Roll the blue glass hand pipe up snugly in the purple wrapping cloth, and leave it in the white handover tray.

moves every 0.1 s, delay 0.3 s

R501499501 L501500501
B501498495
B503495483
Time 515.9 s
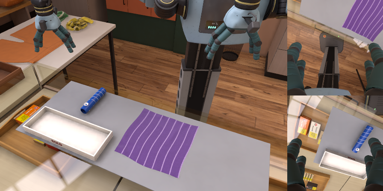C542 R412611446500600500600500498112t519434631i519566631m481566631r481434631e462555504 L563585395500600500400500502112t519566631i519434631m481434631r481566631e635545418

B506489466
B508484449
B510479437
L498499502 B511477430
B511476428
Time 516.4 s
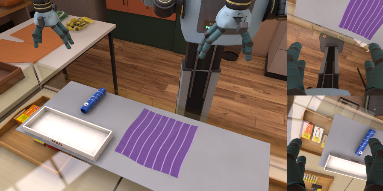C542 R407610455500600500600500492112t519434631i519566631m481566631r481434631e460555508 L555585394500600500400500508112t519566631i519434631m481434631r481566631e629545415

B510477430
B509480438
B508484450
B506489465
R504498499 B503494483
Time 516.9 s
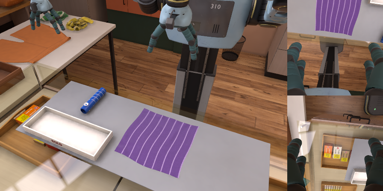C542 R389611495501600500595499467112t519434631i519566631m481566631r481434631e455555532 L518585400500600500405500532112t519566631i519434631m481434631r481566631e597545401

hold
hold
hold
hold
hold
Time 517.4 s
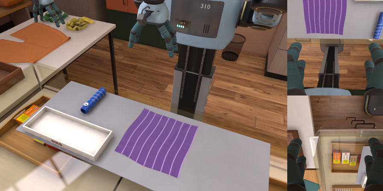C542 R386611509501600500591500460112t519434631i519566631m481566631r481434631e455554544 L506585403500600500408500540112t519566631i519434631m481434631r481566631e582545397

hold
hold
hold
hold
hold
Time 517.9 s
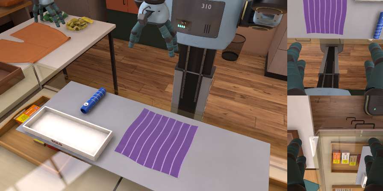C542 R386611509501600500592499460112t519434631i519566631m481566631r481434631e455555543 L506585403500600500408500540112t519566631i519434631m481434631r481566631e582545398

hold
hold
R512505487t500509500i500491500m500491500r500509500 L507509492500492500500t500490500i500510500m500510500r500490500
R523511474t500512500i500488500m500488500r500512500 L514519483500484500500t500488500i500512500m500512500r500488500
R533516462t500511500i500489500m500489500r500511500 L520528474500478500500t500489500i500511500m500511500r500489500
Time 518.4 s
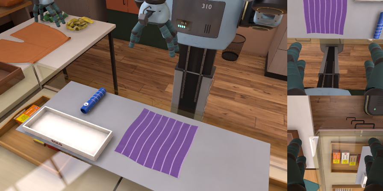C542 R386611509500600500592500460112t519434631i519566631m481566631r481434631e455555543 L506585403500600500408500540112t519566631i519434631m481434631r481566631e582545398

R538518457t500511499i500490499m500490499r500510499 L522531471500475500500t500489500i500511500m500511500r500489500
R539519456t500511500i500489500m500489500r500511500 L522532470500474500500t500489500i500511500m500511500r500489500
R538520456t500511500i500489500m500489500r500511500 L521532471500474500500t500489500i500511500m500511500r500489500
R537521456t500512500i500489500m500489500r500512500 L520532471500474500500t500489500i500511500m500511500r500489500
R538521456t500512500i500489500m500489500r500511500e491505494 L521532471500474500500t500489500i500511500m500511500r500489500
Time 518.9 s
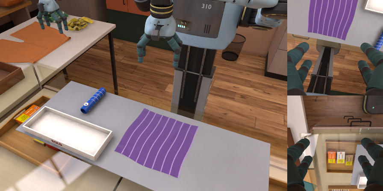C542 R395615498500600501592500460085t519450631i519551631m481551631r481449631e456553544 L511593396500600500402500519085t519550631i519449631m481449631r481552631e587547394

R538521456t500510500i500489500m500489500r500511500e488507492 L522532471499474500500t500489500i500511500m500511500r500489500
R539520456499501500500t500505500i500495500m500495500r500504500e486509490 L522532470499474500500t500490500i500511500m500511500r500489500
R539519455t500503500i500495500m500495500r500505500 L522533471499474500500t500495500i500505500m500505500r500495500
R538519456t500503499i500496499m500496499r500504499 L521533470500474500500t500497500i500505500m500505500r500495500
R538520456t500511498i500484497m500484497r500516497 L521532471500474500500t500496499i500505499m500505499r500495499
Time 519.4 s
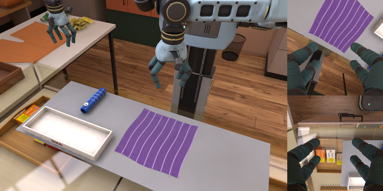C542 R409624481500600501591500460052t519467631i519536631m481536631r481464631e454554542 L519606385500600501401500485052t519533631i519464632m481464632r481536632e595551389

R537520456t500504499i500494499m500494499r500506499 L521532471500474500500t500490498i500514497m500514497r500486497
R538520456t500497501i500501501m500501501r500499501 L521532471499473500500t500500499i500502500m500502500r500498500
R538520456i500506501m500506501r500494501 L522532471499474500500t500503500
R538520456 L522533471499474500500t500505501
R538520456 L522532470500474500500e510511496
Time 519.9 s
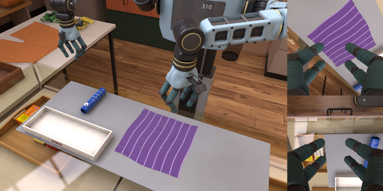C542 R423631464500600501591500459035t519475630i519525630m481525630r481475630e447558536 L526618373500600501412500452031t519523630i519476630m481476630r481524630e601556386

R538520456 L521532470500474500500
R538520455 L521532470500473500500
R537520455 L521532471499474500500
R536518457499501500500 L520531472499475500500
R527513469 L516523480499482500500
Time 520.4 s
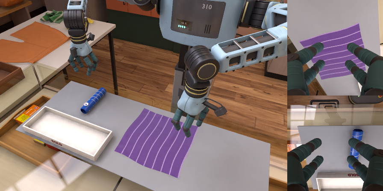C542 R437639447500600501591500459046t519469631i519531631m481531631r481469631e437572525 L534631362500600501434501425040t519528631i519472631m481472631r481528631e606561384

R517507482
hold
L502500500
hold
hold
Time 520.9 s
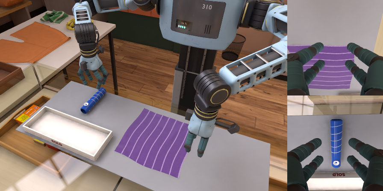C542 R448645434500600500591500458046t519469631i519531631m481531631r481469631e434592510 L540641353500600500456500410040t519528631i519472631m481472631r481528631e608566383

hold
hold
R502499501 L502499501
hold
R502499502
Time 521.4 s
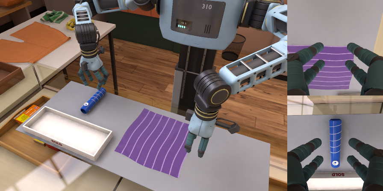C542 R448646434500600500591500458046t519469631i519531631m481531631r481469631e434593510 L540641353500600500456500410040t519528631i519472631m481472631r481528631e608566383

L502499501
hold
hold
R497512490
R492525482500501501500e501518482
R491538479
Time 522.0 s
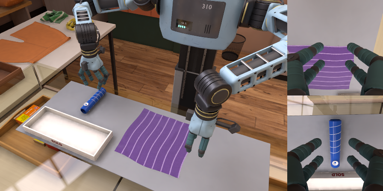C542 R448645434500600500591500458046t519469631i519531631m481531631r481469631e434592510 L540640353500600500456500410040t519528631i519472631m481472631r481528631e608566383

R493543483
R496541491
R499534497
R501522500
R501512501
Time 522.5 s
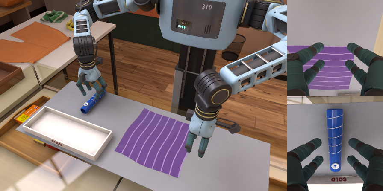C542 R445656428500600501591500458046t519469631i519531631m481531631r481469631e434598505 L540640353500600500456500410040t519528631i519472631m481472631r481528631e608566383

hold
hold
hold
hold
Rt500505500i500495500m500495500r500505500
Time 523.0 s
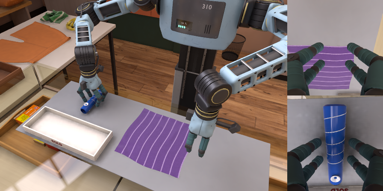C542 R445664428500600500590500457046t519469631i519531631m481531631r481469631e435601504 L540640353500600500456500410040t519528631i519472631m481472631r481528631e608566383

hold
Rt500506500i500495500m500495500r500505500
Rt500506500i500495500m500495500r500505500
Rt500506500i500495500m500495500r500505500
Rt500506500i500495500m500495500r500505500
Rt500501500i500495500m500495500r500505500
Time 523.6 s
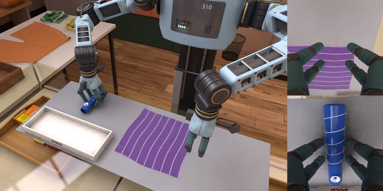C542 R445664428499600500590500457037t519474631i519527631m481527631r481473631e435601504 L540640353500600500456500410040t519528631i519472631m481472631r481528631e608566383

Ri500501500m500501500r500505500
Rt500506498i500494498m500494498r500505498
Rt500511496i500488496m500488496r500511496
Rt500513495i500482494m500482494r500515494
Rt500512496i500482494m500482494r500515495
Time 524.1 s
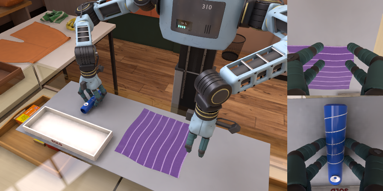C542 R445664428499600500590500457029t519478632i519523631m481523631r481478631e435601504 L540640353500600500456500410040t519528631i519472631m481472631r481528631e608566383

Rt500511497
hold
hold
hold
R504479498
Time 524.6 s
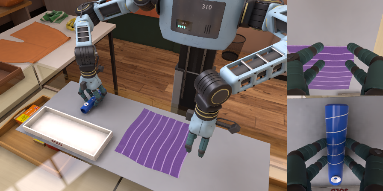C542 R445664428499600500590500457026t519481631i519523631m481522631r481480630e435601504 L540640353500600500456500410040t519528631i519472631m481472631r481528631e608566383

R509461494500498500500
R516457488500492500500
R524467483500484500500
R531481477500477500500
R536491473500474500500
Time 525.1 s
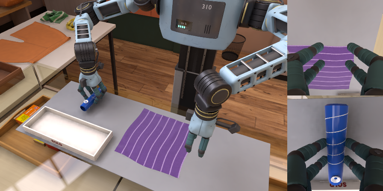C542 R446658427499600500591500458026t519481631i519523631m481522631r481480630e435601503 L540640353500600500456500410040t519528631i519472631m481472631r481528631e608566383

R539496470500473500500
R540499469500473500500
R541499469500472500500
R541500469500472500500
R542500469500472500500
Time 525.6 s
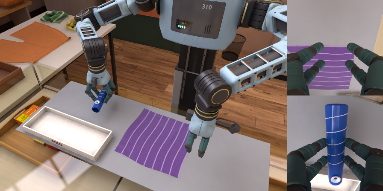C542 R458652418500600500599500487026t519481631i519523631m481522631r481480630e436605492 L540640353500600500456500410040t519528631i519472631m481472631r481528631e608566383

R541500469500472500500
R542499468499473500500
R541499469499473500500
R541499469499473500500
R541500469499472500500
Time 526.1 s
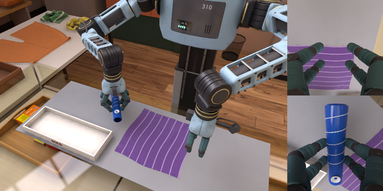C542 R473652406500600501597500523026t519481631i519523631m481522631r481480630e442609476 L541640353500600500456500410040t519528631i519472631m481472631r481528631e609566383

R541500469499472500500
R541500469500472500500
R541499469500473500500
R540499469500473500500
R540500469499473500500
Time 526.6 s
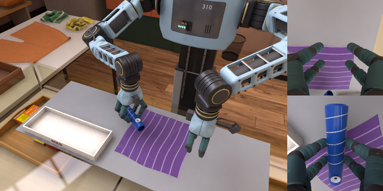C542 R489652393500600500582500557026t519481631i519523631m481522631r481480630e451610461 L541640353500600500456500410040t519528631i519472631m481472631r481528631e609566383

R539502470499473500500
R536510473499475500500
R530519478499479500500
R521528485499486500500
R511532493
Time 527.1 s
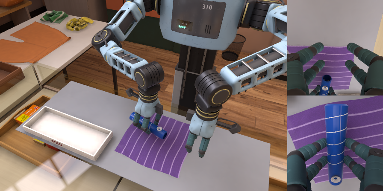C542 R504653381499600501557500582026t519481631i519523631m481522631r481480630e463607447 L541640353500600500456500410040t519528631i519472631m481472631r481528631e609566383

R504526498
R501516501499499499500
hold
hold
hold
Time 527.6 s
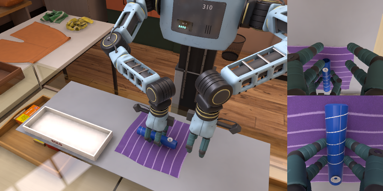C542 R511663376499600501544500590026t519481631i519523631m481522631r481480630e472608442 L541640353500600500456500410040t519528631i519472631m481472631r481528631e609566383

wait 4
R499499502
hold
hold
hold
Rt500508498i500486496m500487496r500511497
Rt500503499i500495499m500495499r500504499
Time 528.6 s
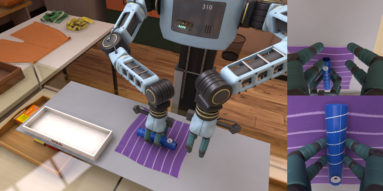C542 R511664376500600500543500590026t519481631i519523631m481522631r481480630e472609443 L541640353500600500456500410040t519528631i519472631m481472631r481528631e609566383

Rt500499500i500501500m500501500r500499500
Rt500497500i500503500m500503500r500497500
Rt500495500i500505500m500505500r500495500
Rt500493500i500506500m500506500r500494500
Ri500503500m500503500r500496500
Rt500497500i500501500
R500496502i500499500 L498501501
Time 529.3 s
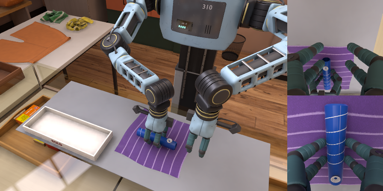C542 R511664376500600500543500590033t519477631i519526631m481525631r481476631e472609443 L541640353500600500456500410040t519528631i519472631m481472631r481528631e609566383

R500481502 L489507498
R497466501 L478515495500499501500
R484463496 L469521492
R469470491 L464525491
R453483486 L462526490
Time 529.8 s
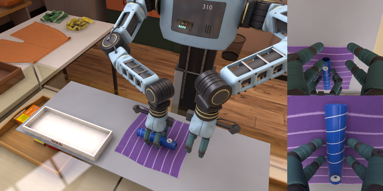C542 R511663376500600500543500590041t519472631i519529631m481528631r481473631e472609443 L541641353500600500456500410040t519528631i519472631m481472631r481528631e608566383

R444494483 L463528491
R440502481 L469531492
R440508482 L476534495
R452520486 L486535497
R466531490 L493533499
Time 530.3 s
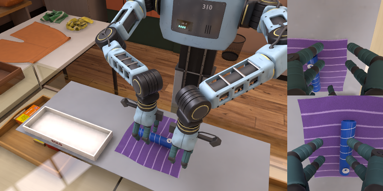C542 R500653372500600500543500590040t519472631i519528631m481528631r481473631e468603442 L527650349500600501457501410040t519528631i519472631m481472631r481528631e593574384

R481535495 L498528500
R491532498 L500522501
R497521500
R500512501 L501507502
R501504502
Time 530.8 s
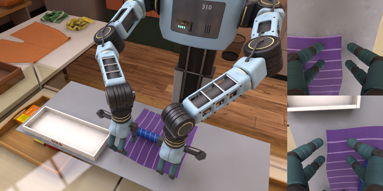C542 R482661366501600500543499590040t519472631i519528631m481528631r481473631e468602442 L521663347500600501457500410040t519528631i519472631m481472631r481528631e583584387

Li500499500m500499500
hold
Lm500498500
Rt500505500i500496500m500496500r500504500 L501503501t500495500i500504500m500504500r500495500
R501502502 L502502502
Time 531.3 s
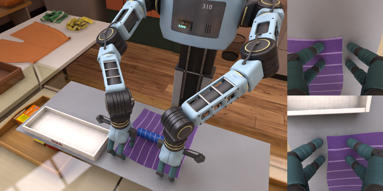C542 R481665366500600500543500590039t519471631i519527631m481527631r481473631e469603442 L521665347500600500457500410039t519528631i519473631m481473631r481528631e581586388

R501502503t500505500r500504500 L502502504t500495500r500494500
R502502504t500505500i500496500m500496500r500504500 L503502504t500495500i500504500m500505500
R502502504t500505500i500496500m500496500r500504500 L503502505t500495500i500504500m500505500r500494499
R502502505t500506499i500496500m500496500r500504500 L503502505t500495500i500504500m500505500
R503502506t500506499i500501500m500501500r500504500 L503502506t500495500i500504500m500505500r500494499
R503502506t500505500r500504500 L503502505t500495500i500504500m500505500r500495500
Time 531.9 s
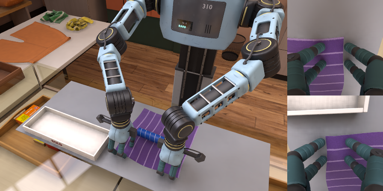C542 R482665367500600500543500590033t519476631i519525631m481525631r481477631e468604442 L521665347499600500457500410031t519522631i519476631m481476631r481526632e582585387

R503501506t500504500r500504500 L504502506t500494499i500504500m500505500r500496500
R503501506t500504500r500504500 L504502507t500494499i500504500m500505500r500496500
R503501507t500505500r500504501 L504502507t500494499i500504500m500505500r500495500
R503501507t500505500r500504500 L504501506t500496500i500503501m500504500
R503501507t500505500r500505500 L504501507t500496501i500503501m500505501r500499500
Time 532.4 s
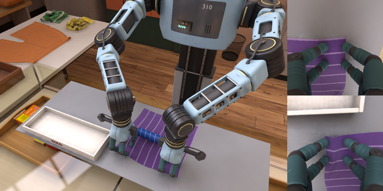C542 R482665368500600500543500590025t519482631i519523630m481523630r481482631e467604443 L522665349499600500457499410021t519518631i519481631m481480631r481518631e584584386

R504501507t500505500 L504501507t500496500i500504500m500505500
R504500507t500505500r500507499 L504501507t500495500i500505500m500505500
Rt500505500 L504500506t500499499i500505500m500506499
Rt500505500r500507499 L503500505i500505500m500505500
R501499503t500505500r500506500 Li500506500m500505500
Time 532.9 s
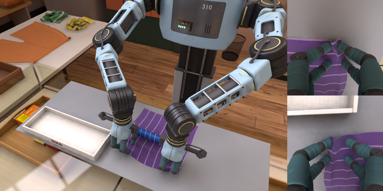C542 R483665370500600499544501590019t519489631i519525631m481525631r481484632e465605445 L523665350499600499457499410008t519511632i519487631m481488631r481519632e587583385

Rt500505500r500505500 Li500506500m500505501
R501499502t500505500r500505500 Li500506500m500505500
Rr500506500 Li500506500m500505500
Rr500505500 Li500505499m500502499r500499499
Lt500489495i500519489m500517490r500481492
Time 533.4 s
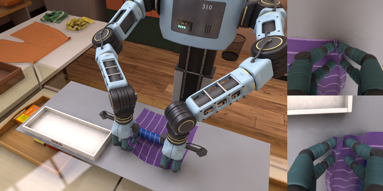C542 R483665371500600500543500590012t519496631i519525631m481525631r481492631e464605445 L523665352500600500457500410003t519511631i519492632m481495631r481518631e587582385

Rt500512494i500482495m500482495r500516491 Lt500478488i500533476m500530477r500466481
Rt500522485i500466484m500466484r500529477 Lt500471481i500541462m500537465r500458470
Rt500526479i500457474m500457474r500536466 Li500541464r500459471
Rm500462476r500532469 Lt500472482
R500498502 L501498501
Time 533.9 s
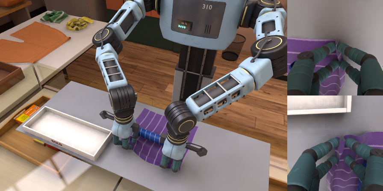C542 R484665371500600500543500590004t519502630i519522630m481522630r481500630e465605445 L523665352500600500457500410000t519510630i519495632m481500630r481515630e587582385

R501494503 L502494503
R503488506 L503488506
R506481512i500461476r500532470 L506481512
R508478517 L508478516
R507483515 L508483515
hold
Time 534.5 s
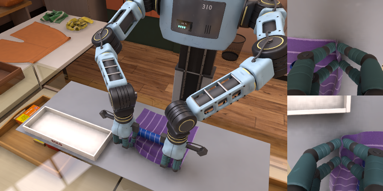C542 R484664371500600500543500590000t519504629i519519629m481518629r481504628e464605446 L524664352500600500457500410000t519510630i519495632m481500630r481515630e588581385

R502496505
L501498501
hold
hold
L501499502
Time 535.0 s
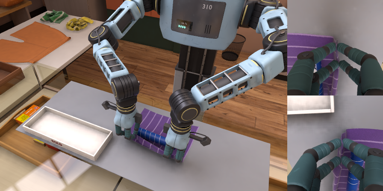C542 R486658375500600500544500590000t519504629i519519629m481518629r481504628e460604448 L526658356499600500457499410000t519510630i519495632m481500630r481515630e593577384

hold
R502500501 L501499502
hold
L500499502
R501499501
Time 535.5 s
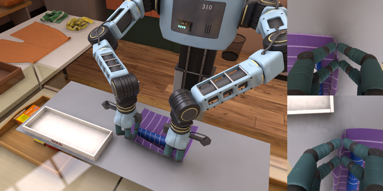C542 R486658376500600500543500590000t519504629i519519629m481518629r481504628e460604448 L526658356499600500457500410000t519510630i519495632m481500630r481515630e593577384

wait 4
L501500501
R501498503 L502498503
R504492510e498504504 L506492509e505491500
R508486518e493503508 L510485516
R511483525 L513484522
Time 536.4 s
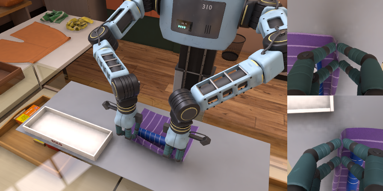C542 R486658375500600500543500590000t519504629i519519629m481518629r481504628e460604448 L525658356499600500457500410000t519510630i519495632m481500630r481515630e593576384

R512486530 L515486526
R513494531 L516494528
R513501530 L515501527
R512507526 L514507524
R510509522 L511509520
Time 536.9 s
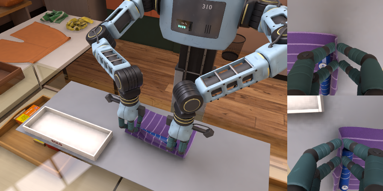C542 R488654381500600499543501590000t519504629i519519629m481518629r481504628e457605451 L528654362499600500457499410000t519510630i519495632m481500630r481515630e598571383

R507507515 L508507513
L505504508
hold
hold
hold
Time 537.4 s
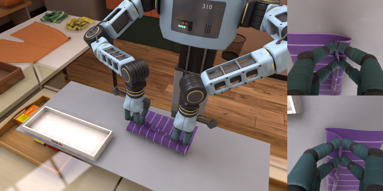C542 R493656391500600500544500590000t519504629i519519629m481518629r481504628e454608457 L533656370499600500457499410000t519510630i519495632m481500630r481515630e603569383

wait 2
L501499501
R500499502t500517486i500466481m500467481r500525478 L501498502500500499500t500477486i500534472m500530474r500465477
R500498502t500495497i500484494m500485494r500501495 Lt500495496i500511491m500506493r500485493
R500497502t500477502i500504501m500505501r500475503 L501497502t500513501i500484499m500479501r500507500
R500497502t500471502i500512502m500511502r500469503 L501497502t500519501i500477500m500472501r500514501
R501497502t500471502i500517503m500515503r500469503 L501497502t500520502i500474501m500471502r500518502
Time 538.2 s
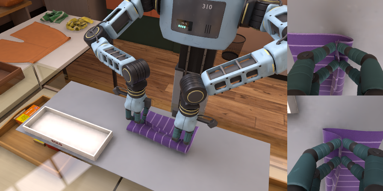C542 R493656392500600500544500590000t519503629i519518629m481518629r481503628e454609457 L533656371500600500457500410000t519510630i519495631m481500630r481515630e603570383

R501497502t500486501i500510502m500510502r500484502 L501497502t500509501i500485501m500484501r500511502
R502496503t500496500m500504500r500494500 L501497503i500495500m500495500r500504500
R504496507t500502500m500501500 L503496506t500499500
R507496513r500501500 L506496513
R514497526i500499500 L513497526
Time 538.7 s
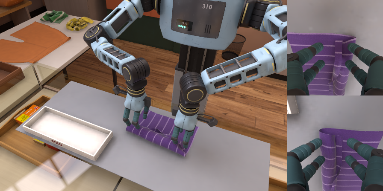C542 R493655392500600500543500590042t519470631i519528631m481528631r481471631e453608457 L534655372500600500457500410042t519529631i519471631m481471631r481528631e603569383

R521498539 L519499540
R526501549 L524501550
R527505552 L525505553
R522518544501500500500 L521517544e506500500
R516529531 L515529531e496507499
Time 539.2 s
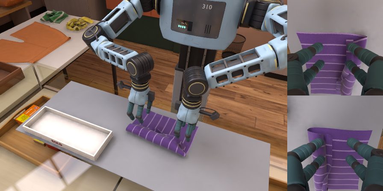C542 R497654400500600500544500590040t519472631i519528631m481528631r481472631e452609460 L537654379500600500457500410041t519528631i519471631m481472631r481528631e606567383

R509534518 L508533518e492512498
R505529508 L504529509
R502519504 L502519504
hold
hold
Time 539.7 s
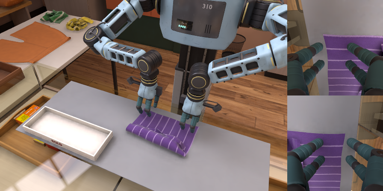C542 R504662413500600500543500590040t519472631i519528631m481528631r481472631e450614466 L543662393500600500457500410041t519528631i519471631m481472631r481528631e608567383

L501502502500501500500
Ri500501500
Ri500502500
Rt500504500i500496500m500495500r500505500 Lt500495500i500505500m500504500r500496500
R500502499 L500502499
R499502498t500504500i500495500 L500502498t500498500
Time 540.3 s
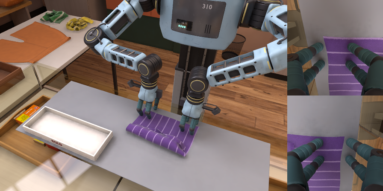C542 R504665414500600500544500590039t519472631i519527631m481528631r481471631e450615467 L543665393500600500456500410041t519529631i519472631m481473631r481528631e607569383

R498502496t500504500i500495500m500495500 L499502497t500501500i500505500m500505500r500496500
R498502496t500504500i500495500m500495500r500505500 L499502497t500501500i500505500r500496500
R498502495t500504500i500495500r500505500 L498502496i500505500
R497502495t500504500i500495500m500499499r500505500 L498502495i500505500r500496500
R497502494t500504500i500495500r500505500 L497502494i500505500r500496500
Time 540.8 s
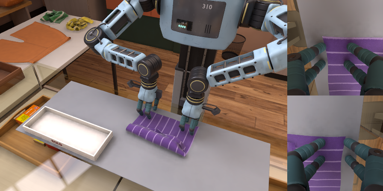C542 R504665413500600500543500590029t519476631i519522631m481527631r481473631e450615467 L543665393500600500456500410034t519528631i519478631m481474631r481524631e607569383

R497502495t500504500i500495500r500505500 L497502494i500505500r500496500
R498502495t500504500i500495500r500505500 L497502494i500505500m500501499r500496500
R497502495t500504500r500505500 L498502494i500505500r500496500
R497502494t500504500r500505500 L498501494i500505500
R497502494t500504500i500493499r500505500 L497501494r500496501
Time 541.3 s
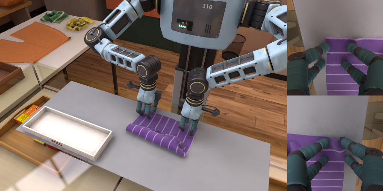C542 R503665411500600500543500590018t519483631i519518631m481526631r481480631e450615466 L543665392500600500456501410026t519527631i519485631m481473631r481519630e607570383

R496502493t500504500i500492499r500505500 L497501494i500507499
R497501494t500504500r500505500 L497501494r500496500
R497501495t500504501i500492499r500505500 Li500507499m500499501r500495500
R498500497t500504500i500491498r500505500 L499500497i500506499r500496500
Rt500505500r500505500 Li500506499r500496500
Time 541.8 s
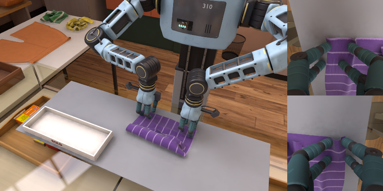C542 R502665410500600501543499590013t519489631i519519632m481526631r481487631e451615465 L542665390501600500456501410025t519528631i519487632m481474630r481513631e606570383

Rt500505500i500492499r500505500 L500499499i500505500r500496500
Rt500505500i500493499r500505500 Li500504500r500496500
Rt500505500i500494500r500505500 Li500504500r500496500
Rt500501499i500493499r500505500 Li500505500r500496500
Ri500492499r500504500 Lr500495500
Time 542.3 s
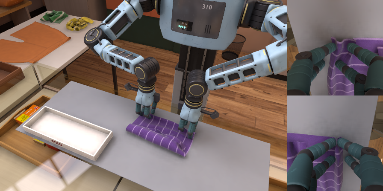C542 R502665408500600501543500590000t519495631i519511632m481526631r481493631e451615465 L541665389500600500456500410017t519528631i519495631m481473631r481508631e606570383

Rt500504498i500495498m500499500r500501499 Lr500495500
Rt500516493i500479489m500482495r500516490 Lt500493499i500508496m500511498r500491496
Rt500526485i500465476m500465485r500530477 Lt500481494i500524484m500529489r500476484
Rt500532477i500456463m500459476r500535467 Lt500471487i500535469m500542476r500466469
Rt500532477r500532470 Lt500472486i500533468m500540474r500466468
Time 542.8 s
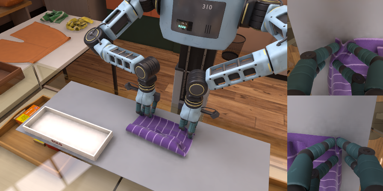C542 R502665409500600500543500590000t519494632i519509633m481525631r481499631e451614465 L541665389500600500456500410012t519528631i519500631m481474631r481502631e606570383

L500500501i500532469
Lt500473487
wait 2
R499495499 L500495499
R498489497 L499489496
R495482491 L495482490
R493479486 L493479486
R494483488 L494483488
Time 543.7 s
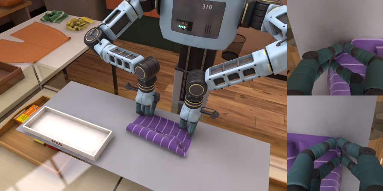C542 R502665409500600500543500590000t519496632i519509632m481518629r481504628e451614465 L541665389500600500456500410000t519520629i519506628m481483629r481497628e606570383

R497489492
L499495497
hold
hold
hold
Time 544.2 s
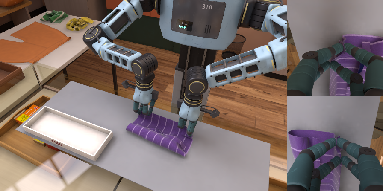C542 R499659404500600500543500590000t519496632i519509632m481518629r481504628e451612463 L539659384500600500456500410000t519520629i519506628m481483629r481497629e607568383

hold
hold
R500500501
R499500500
hold
hold
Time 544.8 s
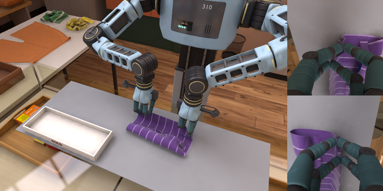C542 R500658404500600500543500590000t519496632i519509632m481518629r481504628e451612462 L539659384500600500456500410000t519520629i519506628m481483629r481497629e607568383

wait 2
R495489491 L496489491
R489480480 L491481480
R482476467 L485477467
R478481460 L482482460
R477492458 L481492458
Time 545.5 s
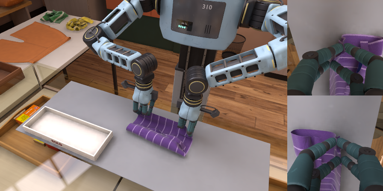C542 R499658403500600500543500590000t519496632i519509632m481518629r481504628e451611462 L539658384500600500456500410000t519520629i519506628m481483629r481497629e607568383

R477503460 L482502460
R480512465 L485510465
R483516471 L488514471
R488513482 L492511480
L496507489
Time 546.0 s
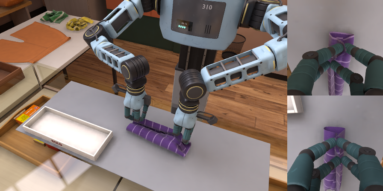C542 R492653389500600501543499590000t519496632i519509632m481518629r481504628e454607455 L532653370500600501456501410000t519520629i519506628m481483629r481497629e602569383

hold
R498501500
hold
hold
hold
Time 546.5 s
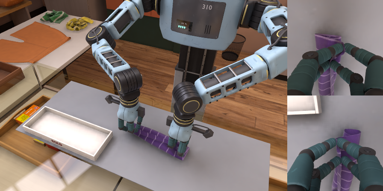C542 R488657381500600501544499590000t518496632i519509632m481518629r481504628e457606451 L528656362500600501456501410000t519520629i519506628m481483629r481497629e597573383

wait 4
R499500502500500501500t500530479i500458465m500465479r500530472 Lt500474488i500531472m500537477r500467470
R499500501t500515489i500473481m500477489r500514487 L502500499t500484494i500514488m500524488r500483486
Rt500489498i500503496m500499499r500484501 L501499498t500501500i500483501m500501499r500514500
R498499500t500475500i500521499m500512502r500466504 L501499497t500510502i500464504m500486502r500532502
R498498499t500472501i500525500m500516503r500463504 L500497497t500513502i500461503m500482502r500535502
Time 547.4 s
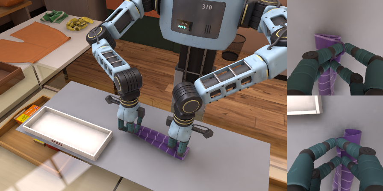C542 R488657381500600500544500590000t519496631i519509632m481518629r481504628e457606451 L528657362500600500456500410000t519520629i519506628m481484629r481497629e597573383

R498495498i500521501r500474502 L499495498t500510502i500474502m500484502r500525502
R499492498t500493500i500509500m500507501r500489500 L499492499i500489500m500493500r500511500
R500488500i500502500m500502500r500498500 L500488500i500498500m500498500r500502500
R502484504t500501500 L503484504
R506482507t500501500 L507481507
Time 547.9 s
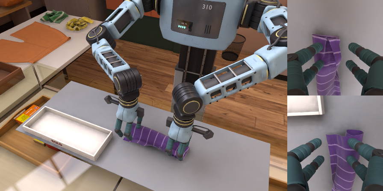C542 R487656380499600500544500590047t519468631i519531631m481531631r481469631e458606451 L528656360500600500456500410046t519531631i519469631m481469631r481531631e596573383

R516485508 L521479506e520484499
R528491505 L536478502
R537497503 L549477498500499500500
R541500502 L556477496
R543501501 L558477496
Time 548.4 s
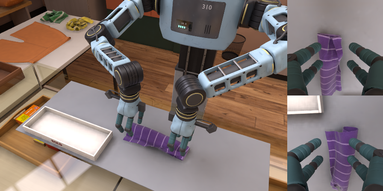C542 R489651381499600500544500590046t519469631i519531631m481531631r481469631e457604451 L531650362500600500456500410047t519532631i519469631m481469631r481531631e599570383

R542501502 L559478496
R542501502 L558478496
R539501502 L555479497
R529500502 L541484498
R517500501
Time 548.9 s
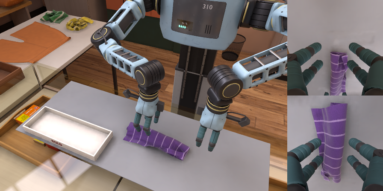C542 R504651382499600500544500590046t519469631i519531631m481531631r481469631e463605446 L552641360500600499457499410047t519532631i519469631m481469631r481531631e619564385

hold
R501500501 L502498501
hold
hold
hold
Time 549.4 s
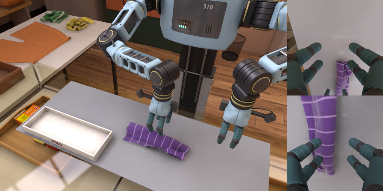C542 R513651382499600500544500590046t519469631i519531631m481531631r481469631e468605443 L564637359500600500457500410047t519532631i519469631m481469631r481531631e633563389

hold
R500499502 L500499502
R499499502 L500499502
hold
hold
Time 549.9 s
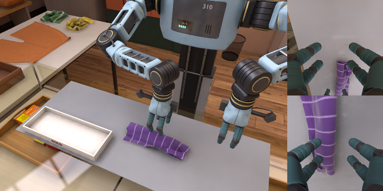C542 R514651382499600500543500590046t519469631i519531631m481531631r481469631e468606443 L564636359500600500457500410047t519532631i519469631m481469631r481531631e633563389

hold
R500507496499503500500
R500515490499505499500
R500522486
R500523486
R499522489
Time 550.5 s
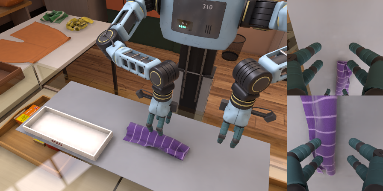C542 R513652382499600500545500590046t519469631i519531631m481531631r481469631e468606443 L564636359500600500457500410047t519532631i519469631m481469631r481531631e633563389

R498520492
R498518496
R498515498
hold
hold
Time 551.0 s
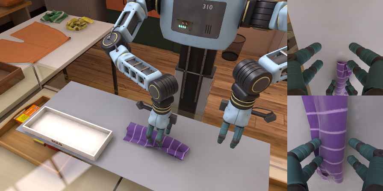C542 R513661376500600500547500588046t519469631i519531631m481531631r481469631e472607442 L564636359500600500457500410047t519532631i519469631m481469631r481531631e633563389

hold
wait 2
Rt500505500i500495500m500495500r500505500
R499500501
Rt500505500m500495500r500505500
Rt500505500i500495500m500495500r500505500
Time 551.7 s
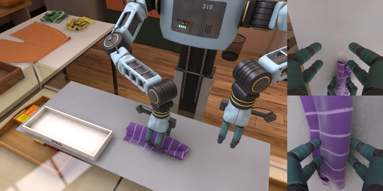C542 R513664376500600500547500588046t519469631i519531631m481531631r481469631e473608442 L564636359500600500457500410047t519532631i519469631m481469631r481531631e633563389

Rt500505500m500495500r500505500
Rt500505500i500496500m500494500r500505500
Rt500505500i500496500m500494500r500505500
Rt500505500i500495500m500494500r500505500
Rt500506500m500493499r500506500
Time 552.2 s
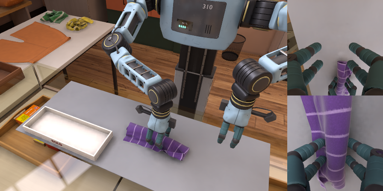C542 R513664376500600500547500588034t519475631i519526631m481525631r481475631e473608442 L564636359500600500457500410047t519532631i519469631m481469631r481531631e633563389

Rt500501500i500494500m500497499r500507500
Rt500501499i500499499r500507499
Rt500506498i500494498m500492497r500507497
Rt500510497i500489497m500486496r500512496
Rt500512496i500484495m500481494r500516494
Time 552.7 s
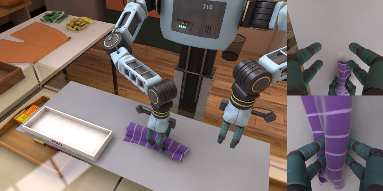C542 R513664376500600500547500588030t519478632i519525632m481524632r481477632e473608442 L564636359500600500457500410047t519532631i519469631m481469631r481531631e633563389

hold
R499499501
R499499500
hold
R499499500
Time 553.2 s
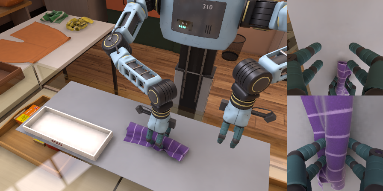C542 R513664376500600500547500588029t519480631i519525631m481525632r481478632e473608442 L564636359500600500457500410047t519532631i519469631m481469631r481531631e633563389

hold
hold
hold
hold
hold
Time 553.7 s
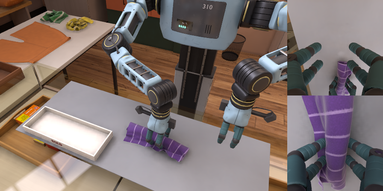C542 R513664375500600500547500588029t519480631i519525631m481525632r481478632e474608442 L564636359500600500457500410047t519532631i519469631m481469631r481531631e633563389

hold
R499499501
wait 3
R499480502
R496462504
R484451509e484487502
R470453516500499500500
R453467524
R440482529501498500500
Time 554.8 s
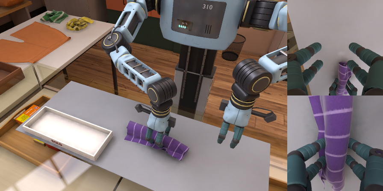C542 R512660375500600499547500588029t519479631i519525631m481525632r481479631e473607441 L564636359500600500457500410047t519532631i519469631m481469631r481531631e633563389

R433494533501498500500
R429500534501497500500
R429502535
R429502535501497501500
R429502535
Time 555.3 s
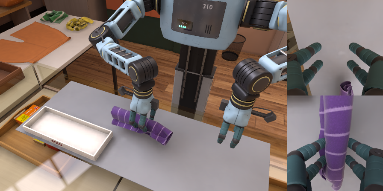C542 R496648382500600499546501589029t519479631i519525631m481525632r481479631e459604449 L564636359500600500457500410047t519532631i519469631m481469631r481531631e633563389

R429502535500497501500
R430502534
R430502534500497501500
R430502534
R433502533501498501500
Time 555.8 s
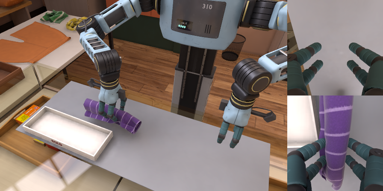C542 R469649395500600499543500590029t519479631i519525631m481525632r481479631e444603467 L564636359500600500457500410047t519532631i519469631m481469631r481531631e633563389

R451501525
R472500515
hold
R497499502
R500499501
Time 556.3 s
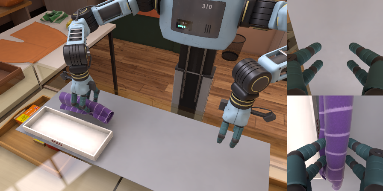C542 R443650406500600500540500592029t519479631i519525631m481525632r481479631e436599483 L564636359500600500457500410047t519532631i519469631m481469631r481531631e633563389

hold
hold
hold
R502499501
hold
hold
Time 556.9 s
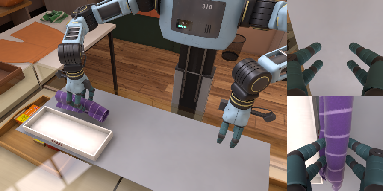C542 R440650408500600500540500592029t519479631i519525631m481525632r481479631e436598484 L564636359500600500457500410047t519532631i519469631m481469631r481531631e633563389

hold
hold
R497506491
R493512480500499500500
R488513470
R486510465
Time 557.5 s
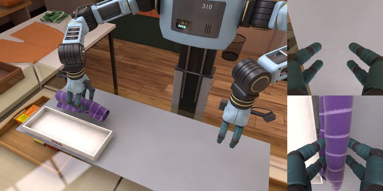C542 R440650408500600500540500592029t519479631i519525631m481525632r481479631e436598484 L564636359500600500457500410047t519532631i519469631m481469631r481531631e633563389

R485506463
R485503464
R488506471
R491510479
R493513484
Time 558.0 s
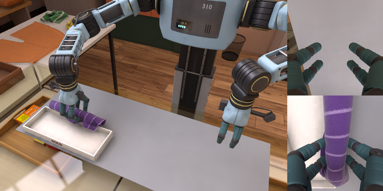C542 R435655396500600501539499592029t519479631i519525631m481525632r481479631e439600474 L564636359500600500457500410047t519532631i519469631m481469631r481531631e633563389

R494515487
R494513486
R494511486
R494508485
R494507486
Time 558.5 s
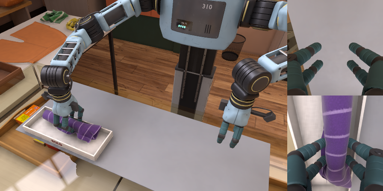C542 R432659387500600500539500592029t519479631i519525631m481525632r481479631e445600464 L564636359500600500457500410047t519532631i519469631m481469631r481531631e633563389

hold
hold
R500500499499500500500
hold
hold
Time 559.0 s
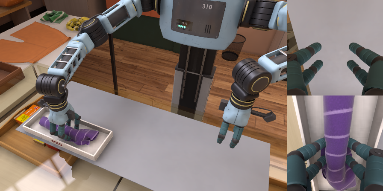C542 R429663382500600500539500592029t519479631i519525631m481525632r481479631e450600456 L564636359500600500457500410047t519532631i519469631m481469631r481531631e633563389

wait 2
R501499502500497500500
R501499503500494500500
R502499505500491500500
R502499505500490500500
R502499505500491500500
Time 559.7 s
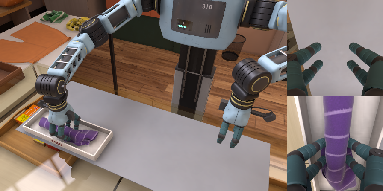C542 R429663381500600500539500592029t519479631i519525631m481525632r481479631e450600456 L564636359500600500457500410047t519532631i519469631m481469631r481531631e633563389

R502499505500492500500
hold
hold
hold
R501499501500499500500
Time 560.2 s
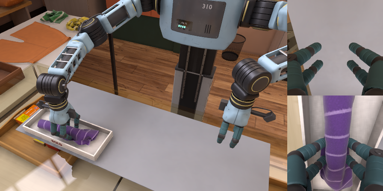C542 R430663383500600500528500596029t519479631i519525631m481525632r481479631e449600457 L564636359500600500457500410047t519532631i519469631m481469631r481531631e633563389

hold
hold
hold
Rt500511497
Rt500506498i500489497m500487496r500509497
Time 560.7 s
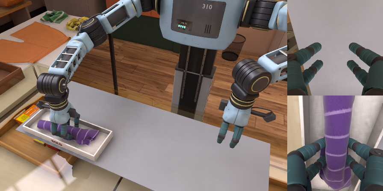C542 R430663383500600500525500597029t519479631i519525631m481525632r481479631e449600457 L564636359500600500457500410047t519532631i519469631m481469631r481531631e633563389

Rt500497499i500499499m500498498r500499499
Rt500491500i500506500m500505499r500491500
Rt500490500i500507500m500507500r500490500
Ri500507500m500507500
Rt500497500i500503500m500504500r500496500
Rm500501500r500499500
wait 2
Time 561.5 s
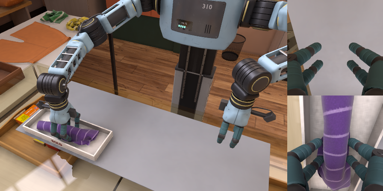C542 R430663383500600500525500597044t519469631i519530631m481530631r481470631e449600457 L564636359500600500457500410047t519532631i519469631m481469631r481531631e633563389

R500498501
R500491501
R500481501
R501471501
R501462502
R503452504
R504443509
R510442520
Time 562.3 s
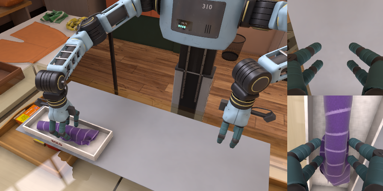C542 R429659383500600500525500597046t519469631i519531631m481531631r481469631e448599458 L564636359500600500457500410047t519532631i519469631m481469631r481531631e633563389

R516444531
R521450542
R523456547
R518470538
R511483524
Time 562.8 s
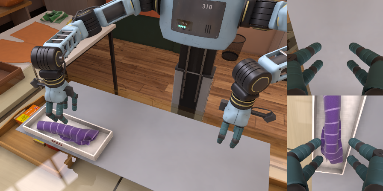C542 R432639387500600499525501597046t519469631i519531631m481531631r481469631e443593463 L564636359500600500457500410047t519532631i519469631m481469631r481531631e633563389

hold
hold
hold
hold
hold
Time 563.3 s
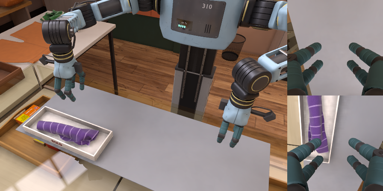C542 R437628399500600499525501597046t519469631i519531631m481531631r481469631e437591474 L564636360500600500457500410047t519532631i519469631m481469631r481531631e633563389

hold
hold
hold
hold
hold
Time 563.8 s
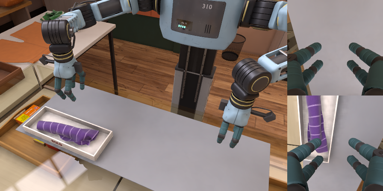C542 R437628399500600500525500597046t519469631i519531631m481531631r481469631e437591474 L564636359500600500457500410047t519532631i519469631m481469631r481531631e633563389

hold
hold
hold
hold
hold
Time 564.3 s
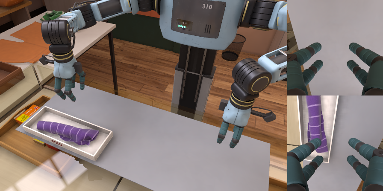C542 R437628399500600500525500597046t519469631i519531631m481531631r481469631e437591474 L564636359500600500457500410047t519532631i519469631m481469631r481531631e633563389

hold
hold
hold
hold
hold
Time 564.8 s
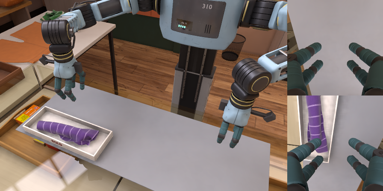C542 R437628399500600500525500597046t519469631i519531631m481531631r481469631e437591474 L564636359500600500457500410047t519532631i519469631m481469631r481531631e633563389

done
